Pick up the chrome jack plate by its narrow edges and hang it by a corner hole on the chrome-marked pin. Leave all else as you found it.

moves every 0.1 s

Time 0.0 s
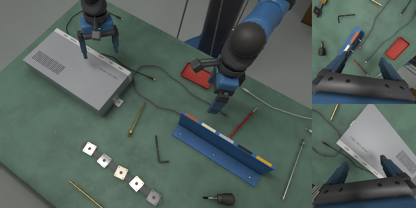C565 R454674385493598480406487469094e503632461 L542663337487599491513511599094e593632404

hold
B499499503
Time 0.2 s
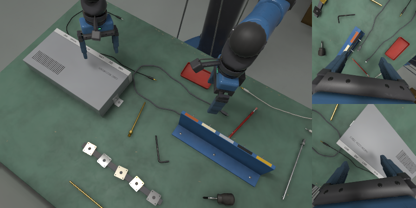C565 R455674385493598480406487469094e503632461 L543663337487599491513511599094e593632404

B498497509
B496493518
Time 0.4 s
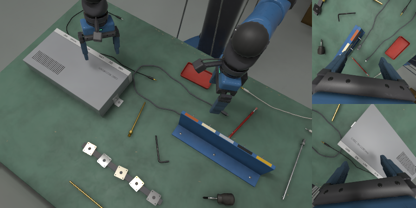C565 R456674383493598480406487467094e502632461 L545663337488599490511511599094e594632405

B494490528
B492486537
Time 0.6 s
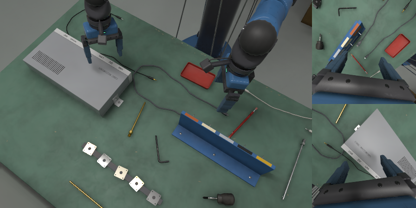C565 R459674380494598480408487462094e502632460 L550663338488599490506511599094e596632408

B490483545
B489481552
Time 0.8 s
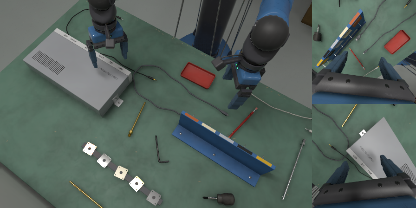C565 R464674376496598479411487456094e501632459 L558663341489599489499511599094e598632413

B488478559
B486476565
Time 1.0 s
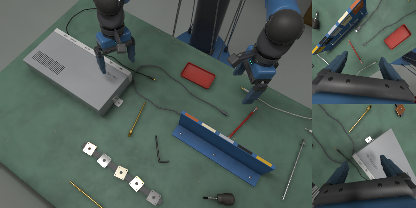C565 R471674371498598479416487448094e500632457 L568663345490599488489511599094e601632420

B485474570
B485473573
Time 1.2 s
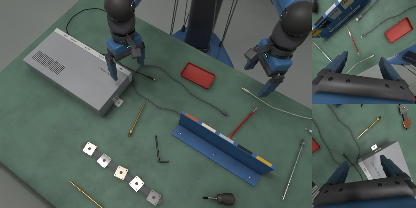C565 R481674366500598479422487438094e499632455 L580663351491599487478511597094e604632429

B485471576
B484470579
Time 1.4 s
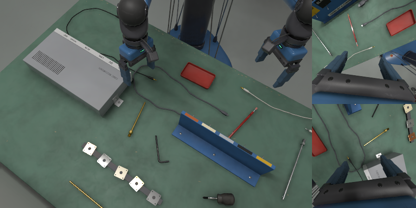C565 R491674362503598479430487430094e499632452 L591663359493599486467511594094e605632439

B484470579
B484471578
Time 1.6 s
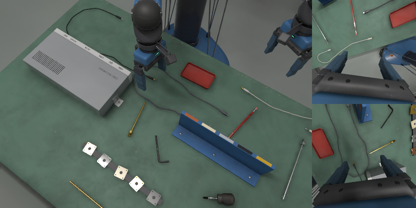C565 R501674359505598480439487422094e498632450 L601663368495599485456511589094e605632450

B485472577
B485472575
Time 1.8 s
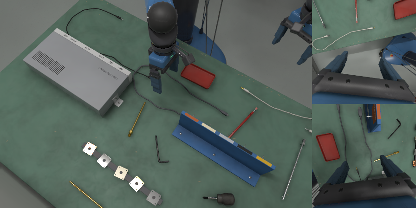C565 R512674357508598480449487415094e498632447 L610663379497599485445511583094e605632460

B486474570
B486476565
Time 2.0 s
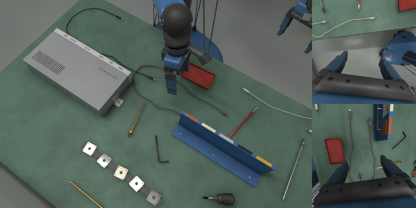C565 R522674357510598481459487410094e498632444 L617663389498599484437511577094e603632469

B488478559
R500500500 B489480553
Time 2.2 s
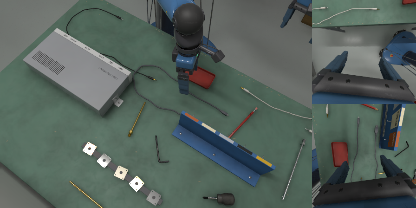C565 R530674357511598482467487407094e499632442 L622663397500599484430511571094e600632477

B490484546
B492487537
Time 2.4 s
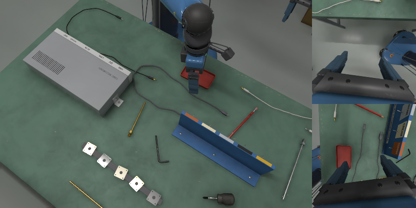C565 R536674358513598483473487405094e499632441 L625663404501599484426511566094e598632483

B494490528
B496493520
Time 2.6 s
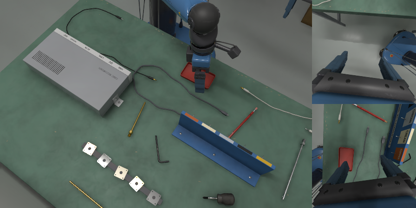C565 R540674359513598483477487404094e500632440 L627663408501599484423511563094e597632486

B497496511
hold
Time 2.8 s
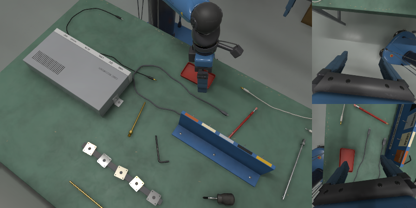C565 R541674359513598484478487403094e500632440 L627663410502599484422511562094e596632488

hold
hold
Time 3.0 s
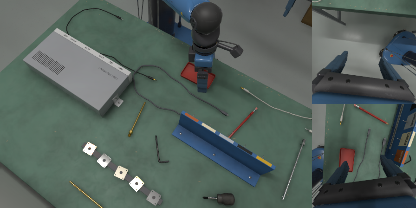C565 R541674359514598484478487403094e500632440 L627663410502599484422511562094e596632488

R488493492500501499461
R475484484499502498500
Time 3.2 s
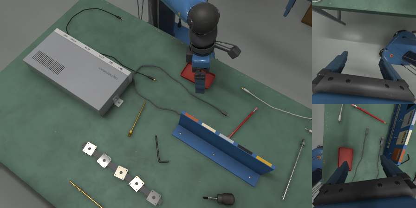C565 R537672357514598483477487404094e499632439 L627663410501599484422511562094e596632488

R464477477499502496500
R456474472499503495500
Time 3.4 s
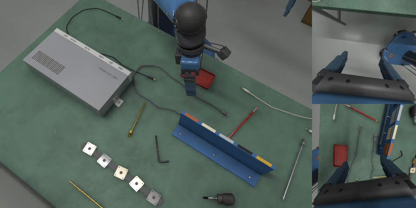C565 R528667351518597482475487404086e497632436 L627663410501599484422511562094e596632488

R453473470499504495500
R454473469499504496500
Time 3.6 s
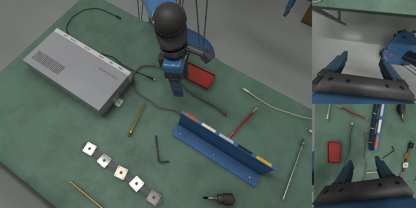C565 R518661344521596481471487405057e494630432 L627663410502599484422511562094e596632488

R455473469499504495500
R455473470498504495500
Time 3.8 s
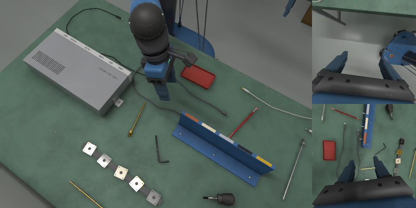C565 R508654337524595479468488406055e491628426 L627663410501599484422511562094e596632488

R454473470498504495500
R454473470499504494500
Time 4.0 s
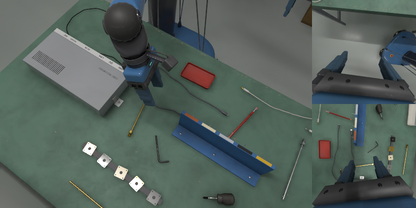C565 R497648330528593477465488407055e486624420 L627663410501599484422511562094e596632488

R454473469498505493500
R454474468498505493500
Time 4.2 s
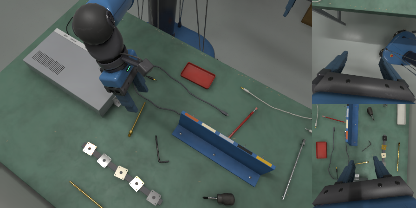C565 R487643324532591475460489409055e481620413 L627663410501599484422511562094e596632488

R454475468498506492500
R454475468498507491500
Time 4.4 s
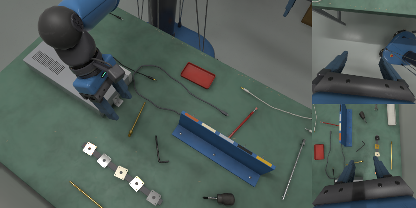C565 R477637316537589472455491411055e474614407 L627663410501599484422511562094e596632488

R454476467497508490500
R455478467496508489500
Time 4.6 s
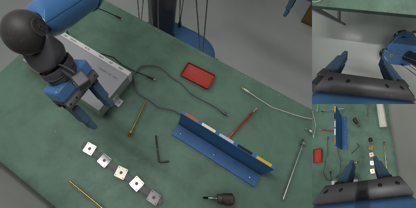C565 R467632309542585468450493414055e467607401 L627663410501599484422511562094e596632488

R464485471496509488500
R474492477497510487500
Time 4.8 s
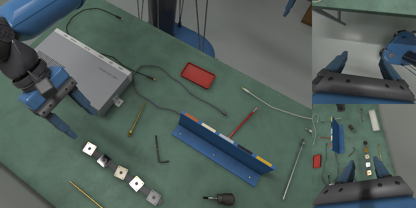C565 R459629303548580463443496418055e461600398 L627663410502599484422511562094e596632488

R486499486497508489500
R496503493497506492500
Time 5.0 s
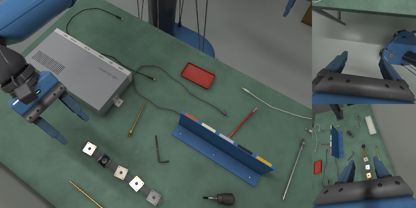C565 R456629300552575459439499421055e457597397 L627663410502599484422511562094e596632488

R500504497498504496500
hold
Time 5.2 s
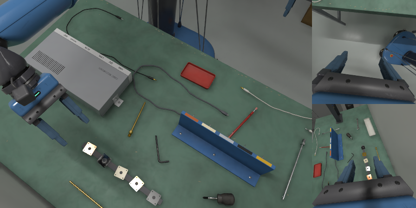C565 R456630300553573457437500423055e457598398 L627663410502599484422511562094e596632488

R501500500500500500500
hold
hold
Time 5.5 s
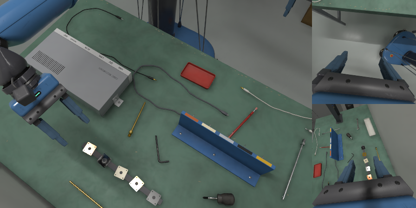C565 R457630300553573457437500422055e457598397 L627663410502599484422511562094e596632488

hold
R500502500 L500502500
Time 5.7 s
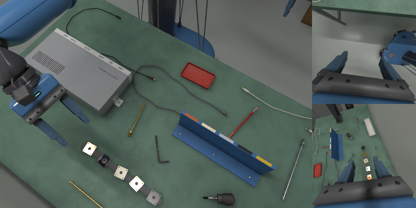C565 R457630299553573457437500422055e457598397 L627663409502599484422511562094e596632488

R500506500e500507500 L500507500e500507500
R500511501e500514500 L500512501e500513500
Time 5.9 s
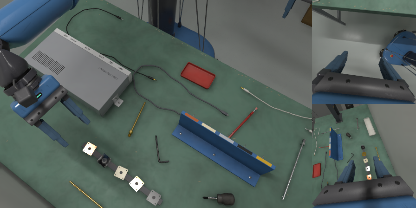C565 R457632300553573457437500422055e457599397 L627666410502599484422511562094e596633488

R500516501e500518501 L500515501e500518500
R500520500e500520500 L500519500e500519500
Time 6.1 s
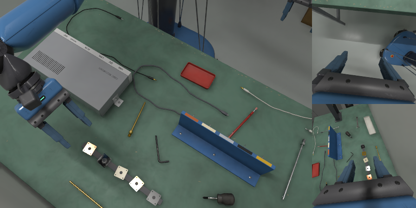C565 R457636300553573457437500422055e457603398 L627669410502599484422511562094e596637488

R500524500e500521500 L500524500e500521501
R500525500e500521500 L500526500e499521501
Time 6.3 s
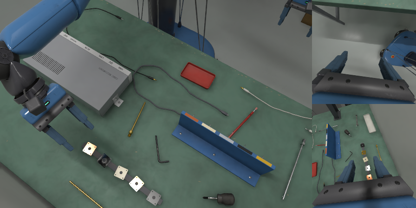C565 R457642300553573457437500422055e457607398 L627675410502599484422511562094e596642488

R500522500e500521500 L500522500e500521501
R500521500e500521500 L500521500e500521500
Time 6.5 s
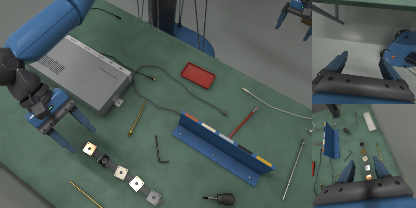C565 R457647300553573457437500422055e457612398 L627680409502599484422511562094e596647488

R500520500e500521500 L500521500e500521500
R500520500e500521500 L500521501e500521500
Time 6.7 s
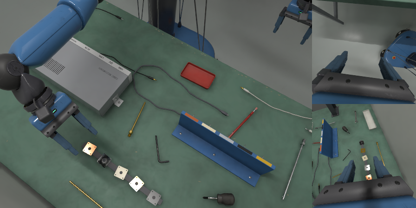C565 R457652299553573457437500422055e457617398 L627685410502599484422511562094e596651488

R500520500e500521500 L500520501e500521500
R500521501e500521501 L500520500e500521500
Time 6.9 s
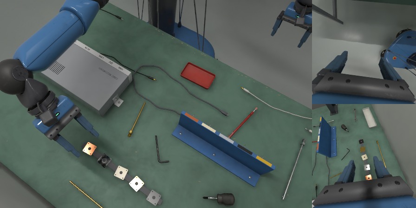C565 R457657299553573457437500422055e457621398 L627690410502599484422511562094e596656488

R500520501e500521501 L500520500e500520500
R500520500e500520500 L500520500e500520500
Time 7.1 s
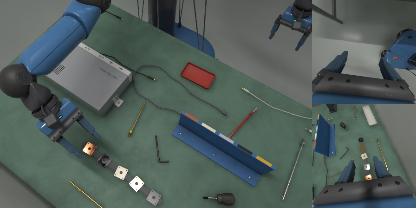C565 R457661300553573457437500422055e457626398 L627694410502599484422511562094e595661488

R500519500e500520500 L500519500e500520500
R501519500e500521500 L500520500e500520500
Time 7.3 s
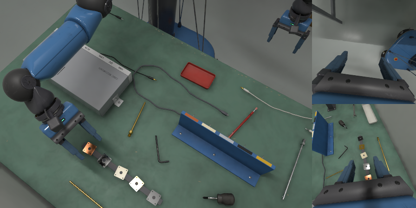C565 R457666300553573457437500422055e457631398 L627699410502599484422511562094e596665488

R500520500e500521500 L500520500e500520500
R500520500e500521500 L500520500e500520500
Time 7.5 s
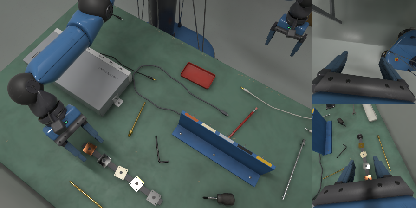C565 R457671300553573457437500422055e457635398 L627704410502599484422511562094e596670488

R500520500e500521500 L500519500e500520500
R500519500e500521500 L500519501e500520500
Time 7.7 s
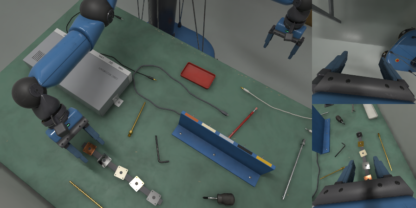C565 R457675299553573457437500422055e457640398 L627708409502599484422511562094e596674488

R500519501e500521500 L500519501e500521500
R500520501e500521500 L500521500e500521500
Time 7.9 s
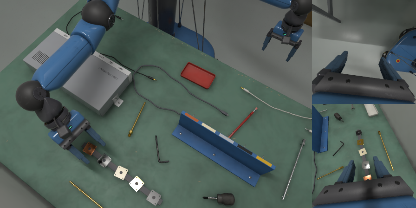C565 R457680300553573457437500422055e457645398 L627712410502599484422511562094e596679488

R500520500e500521500 L500520500e500520500
R500520500e500520500 L500520500e500520500
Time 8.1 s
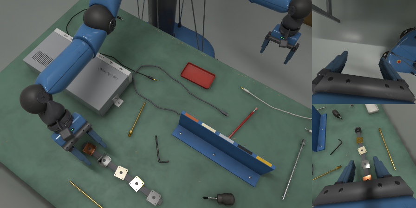C565 R457684300553573457437500422055e457649398 L627717410502599484422511562094e596684488

R500518500e500520500 L500519500e500520500
R500515500e500520500 L500515500e501520499
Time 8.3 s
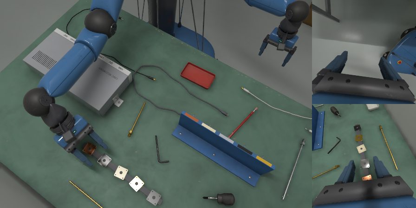C565 R457688300553573457437500422055e457654398 L627721410502599484422511562094e596688488

R500510500e500515500 L500510500e501515498
R500505500e500507500 L500505500e500507499
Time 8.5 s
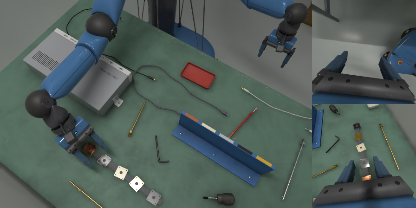C565 R457690299553573457437500422055e457657397 L627723409501599485422511562094e596692488

hold
hold
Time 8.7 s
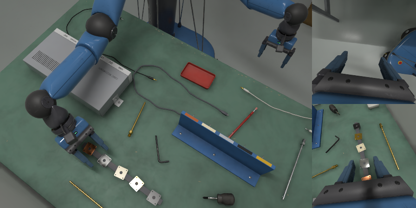C565 R457690299553573457437500422055e457658397 L627723409502599484422511562094e596692488

R504513500500501500500
R508524498
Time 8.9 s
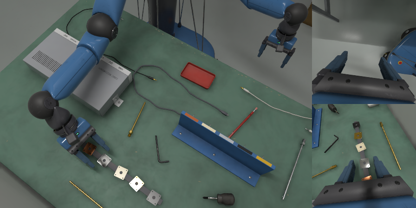C565 R458694299553573457436500423055e458658398 L627723410502599484422511562094e596692488

R508524497
R504517497
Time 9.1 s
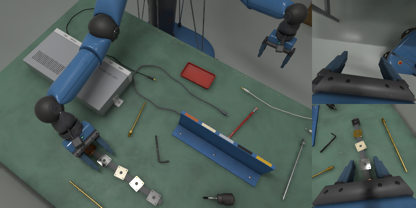C565 R459699298553573457436500423055e459659398 L627723409502599484422511562094e596692488

R502510499
R501505499
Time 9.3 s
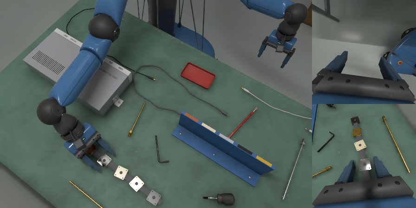C565 R460700298552573457436500423055e459659398 L627723409502599484422511562094e596692488

R501502500
hold
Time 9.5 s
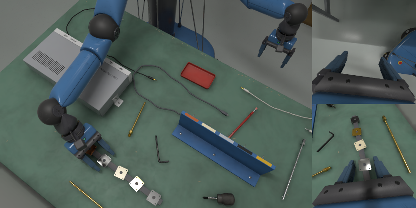C565 R460701298552573457436500423055e459659398 L627723409502599484422511562094e596692488

hold
hold
R500500500500500499460
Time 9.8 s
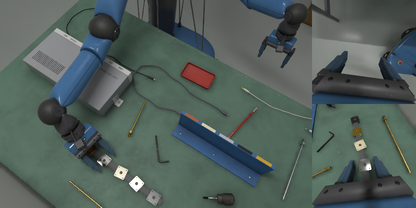C565 R460701298552573457436500423055e459659398 L627723409502599484422511562094e596692488

R500500500500500499460
R500500500500500500460
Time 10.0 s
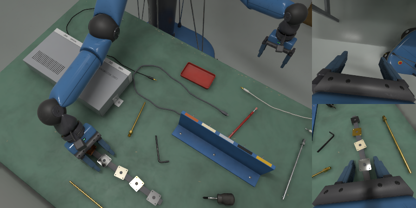C565 R460701298553573457436501423050e459659398 L627723409502599484422511562094e596692488

R500500500500500500460
R500500500500500500465
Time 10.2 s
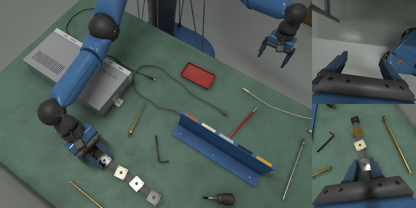C565 R460701298553573457436500423034e459659397 L627723409502599484422511562094e596692488

hold
R500496501
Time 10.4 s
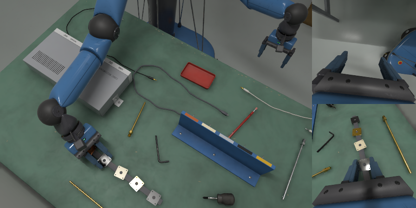C565 R460701298553573457436500423034e459659397 L627723410502599484422511562094e596692488

R500489501
R501482501
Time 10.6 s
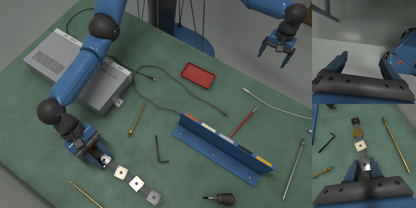C565 R460699298553573457436500423034e459659398 L627723409502599484422511562094e596692488

R503475501
R503478501
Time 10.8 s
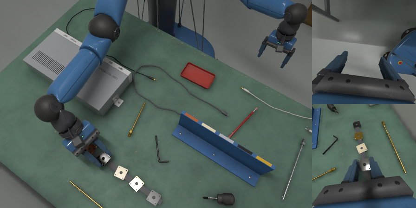C565 R460693298553573456436500423034e459659398 L627723409502599484422511562094e596692488

hold
R500498500
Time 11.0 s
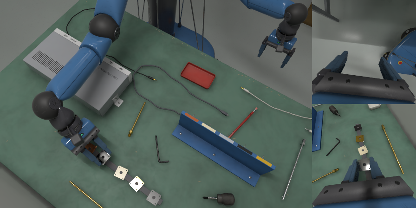C565 R461691298553573457436500423034e459659397 L627723410502599484422511562094e596692488

hold
hold
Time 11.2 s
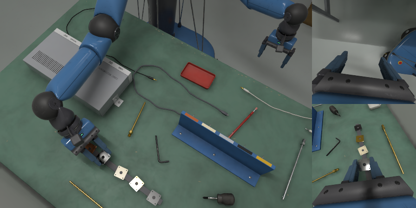C565 R461691298553573457436500423034e459659397 L627723409502599484422511562094e596692488

R510490503498498503500
R522479505497496505500
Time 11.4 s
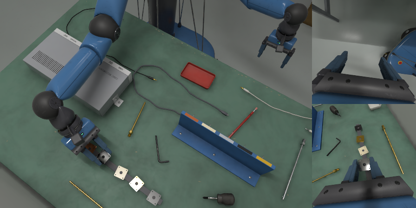C565 R462689299552573456437498422034e460660398 L627723409502599484422511562094e596692488

R535473509497495508500
R545470511496493509500
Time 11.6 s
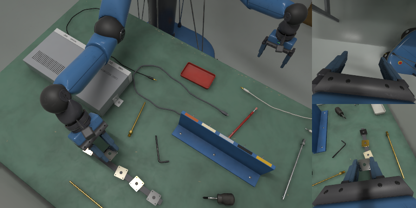C565 R470683301549575456440493420034e465663399 L627723409502599484422511562094e596692488

R551472513496493509500
R553474513496493509500
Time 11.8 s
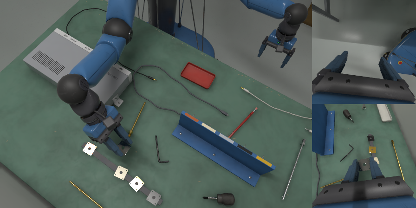C565 R481677303546577456445486417034e471666399 L627723409502599484422511562094e596692488

R554477514496493509500
R554480514497493509500
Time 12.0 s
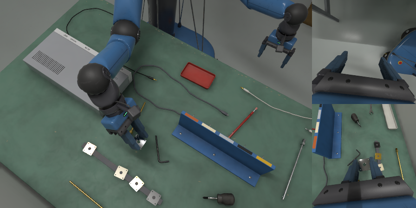C565 R493672306542579456451479415034e478667399 L627723409502599484422511562094e596692488

R555482514497493509500
R556483515496493509500
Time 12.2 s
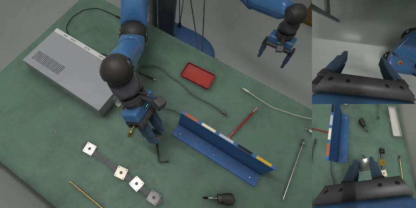C565 R505668309539581456457474414034e485668399 L627723409502599484422511562094e596692488

R556486515495492509500
R556488515495492510500
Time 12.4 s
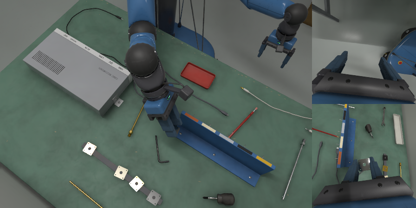C565 R518664313536582455464468412034e492668400 L627723409502599484422511562094e596692488

R556490516495492511500
R557493516495491512500
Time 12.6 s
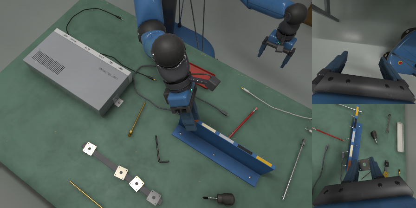C565 R530662316531583454473461412034e500668401 L627723409502599484422511562094e596692488

R557497516494489514500
R555502516493488516500
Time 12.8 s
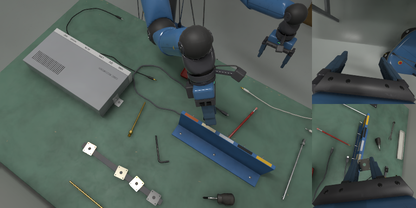C565 R543662320526584453485455412034e509667402 L627723409502599484422511562094e596692488

R550512515491486519500
R544521513490484522500
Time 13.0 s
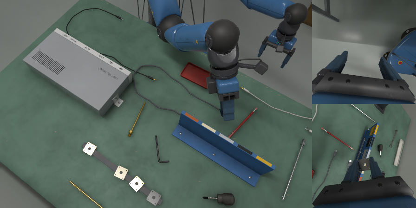C565 R554664323519584450501449414034e517668406 L627723409502599484422511562094e596692488

R531531508489483524500
R517539502489482524500
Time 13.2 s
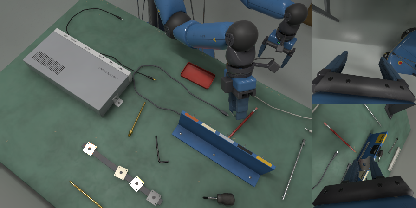C565 R562671325510583445522444420034e522670411 L627723410502599484422511562094e596692488

R504543496489482524500
R496540492489483523500
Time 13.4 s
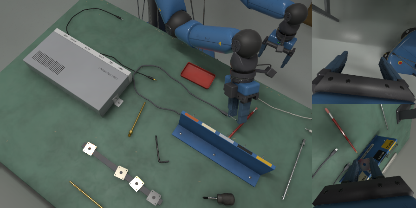C565 R563680324503579439544444430034e522674417 L627723410502599484422511562094e596692488

R494529491491486519500
R494516492493489514500
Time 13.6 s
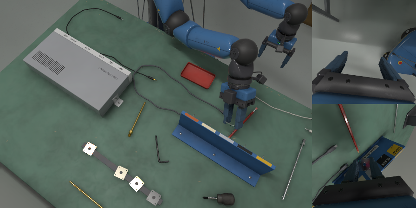C565 R562687322498575434560448439034e521677420 L627723409502599484422511562094e596692488

R495507493496494508500
R495502494
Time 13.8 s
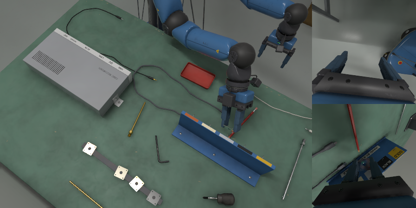C565 R561689320497572431567450445034e520678421 L627723409502599484422511562094e596692488

R497500496
hold
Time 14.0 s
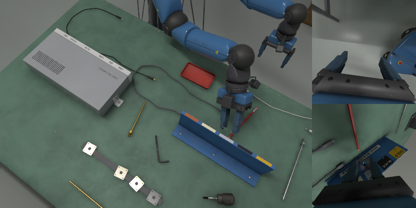C565 R560689320497572431567450445034e520678420 L627723409502599484422511562094e596692488

hold
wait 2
R499500500
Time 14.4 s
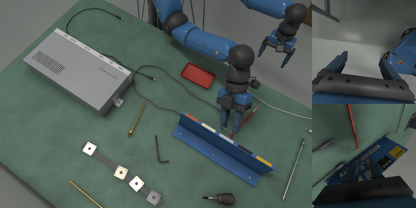C565 R560689319497572431567450444034e520678420 L627723410502599484422511562094e596692488

R498500498
R496500497
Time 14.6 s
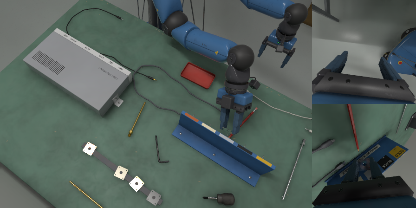C565 R560689319497572431566450444034e520678420 L627723409502599484422511562094e596692488

R496499497
R496500497
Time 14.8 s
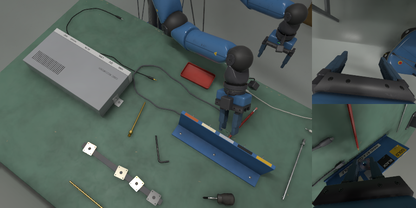C565 R559689318497572431566450444034e519678420 L627723409502599484422511562094e596692488

R497500497
R498500497
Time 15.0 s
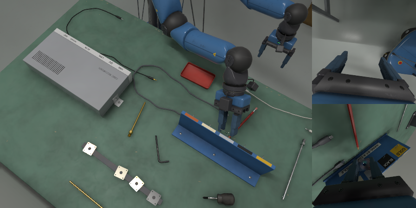C565 R558690318497572431566450444034e519678419 L627723409502599484422511562094e596692488

R498500497
R497500496
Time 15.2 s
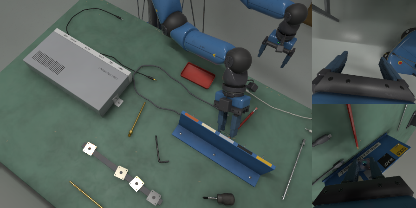C565 R558690317497572431566450444034e519677419 L627723409502599484422511562094e596692488

R497500495
R496501495
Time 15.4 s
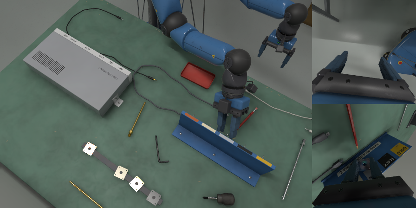C565 R557690316497572431566450444034e519677418 L627723409502599484422511562094e596692488

R496501496
R497500497
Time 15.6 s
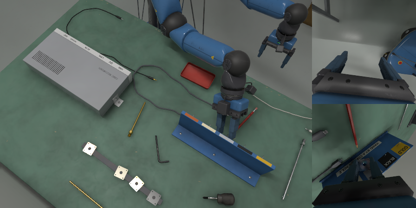C565 R557690315497572431567450445034e518677418 L627723409502599484422511562094e596692488

hold
hold
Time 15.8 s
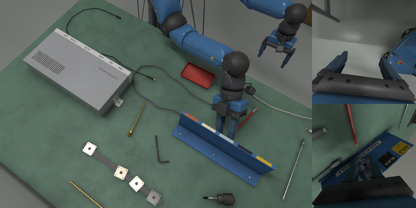C565 R556690314497572431567450444034e518677418 L627723409502599484422511562094e596692488

hold
R500499500500500500532
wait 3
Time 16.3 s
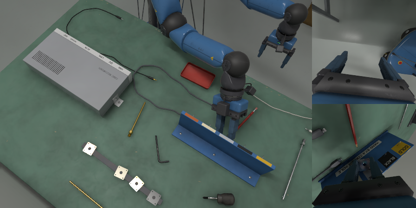C565 R556690314497572431567450444035e518677418 L627723409502599484422511562094e596692488

hold
hold
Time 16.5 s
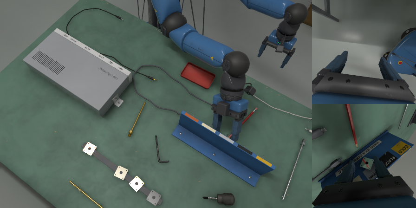C565 R556690314497572431567450444064e518677418 L627723409502599484422511562094e596692488

hold
hold
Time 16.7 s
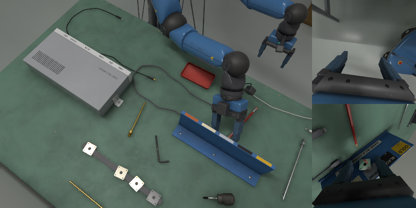C565 R556690314497572431567450444066e518677418 L627723409502599484422511562094e596692488

R502499504
R507498511
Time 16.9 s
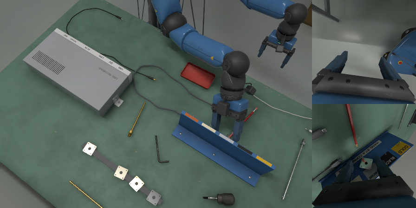C565 R557690315497572431567450444066e518677418 L627723409502599484422511562094e596692488

R513490518
R516477524
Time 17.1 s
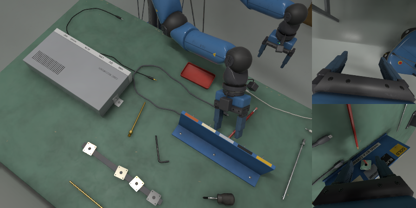C565 R559688319497572431567450445066e520677420 L627723409502599484422511562094e596692488

R518468526
R517466525
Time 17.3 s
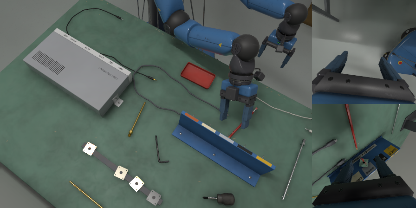C565 R563681325497572431567450445066e522677421 L627723409502599484422511562094e596692488

R514471521
R510480514
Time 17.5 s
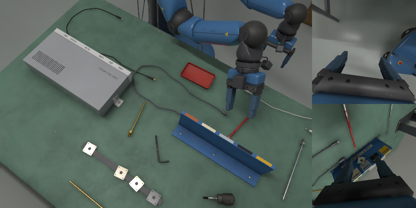C565 R567674330497572431566450445066e525676421 L627723410502599484422511562094e596692488

R506489508
R502495503
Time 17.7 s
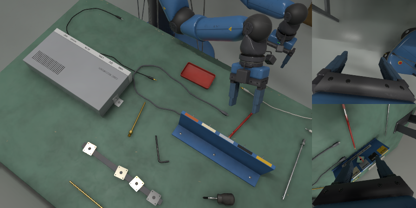C565 R568672331497572431567450445066e527675421 L627723410502599484422511562094e596692488

hold
hold
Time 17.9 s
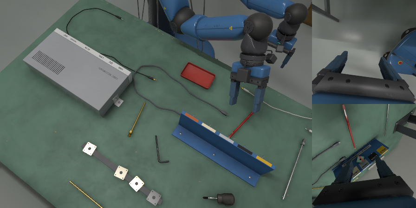C565 R568672331497572431567450444066e527675421 L627723409502599484422511562094e596692488

hold
hold
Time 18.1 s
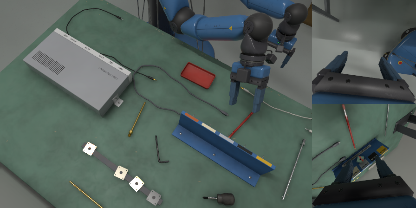C565 R568672331497572431567450444066e527675421 L627723409502599484422511562094e596692488

hold
hold
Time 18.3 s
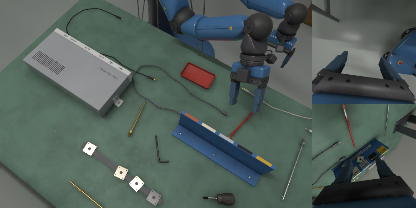C565 R568672331497572431567450444066e527675421 L627723409502599484422511562094e596692488

hold
hold
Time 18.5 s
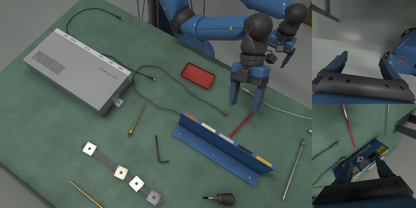C565 R568672331497572431567450444066e527675421 L627723409502599484422511562094e596692488

done
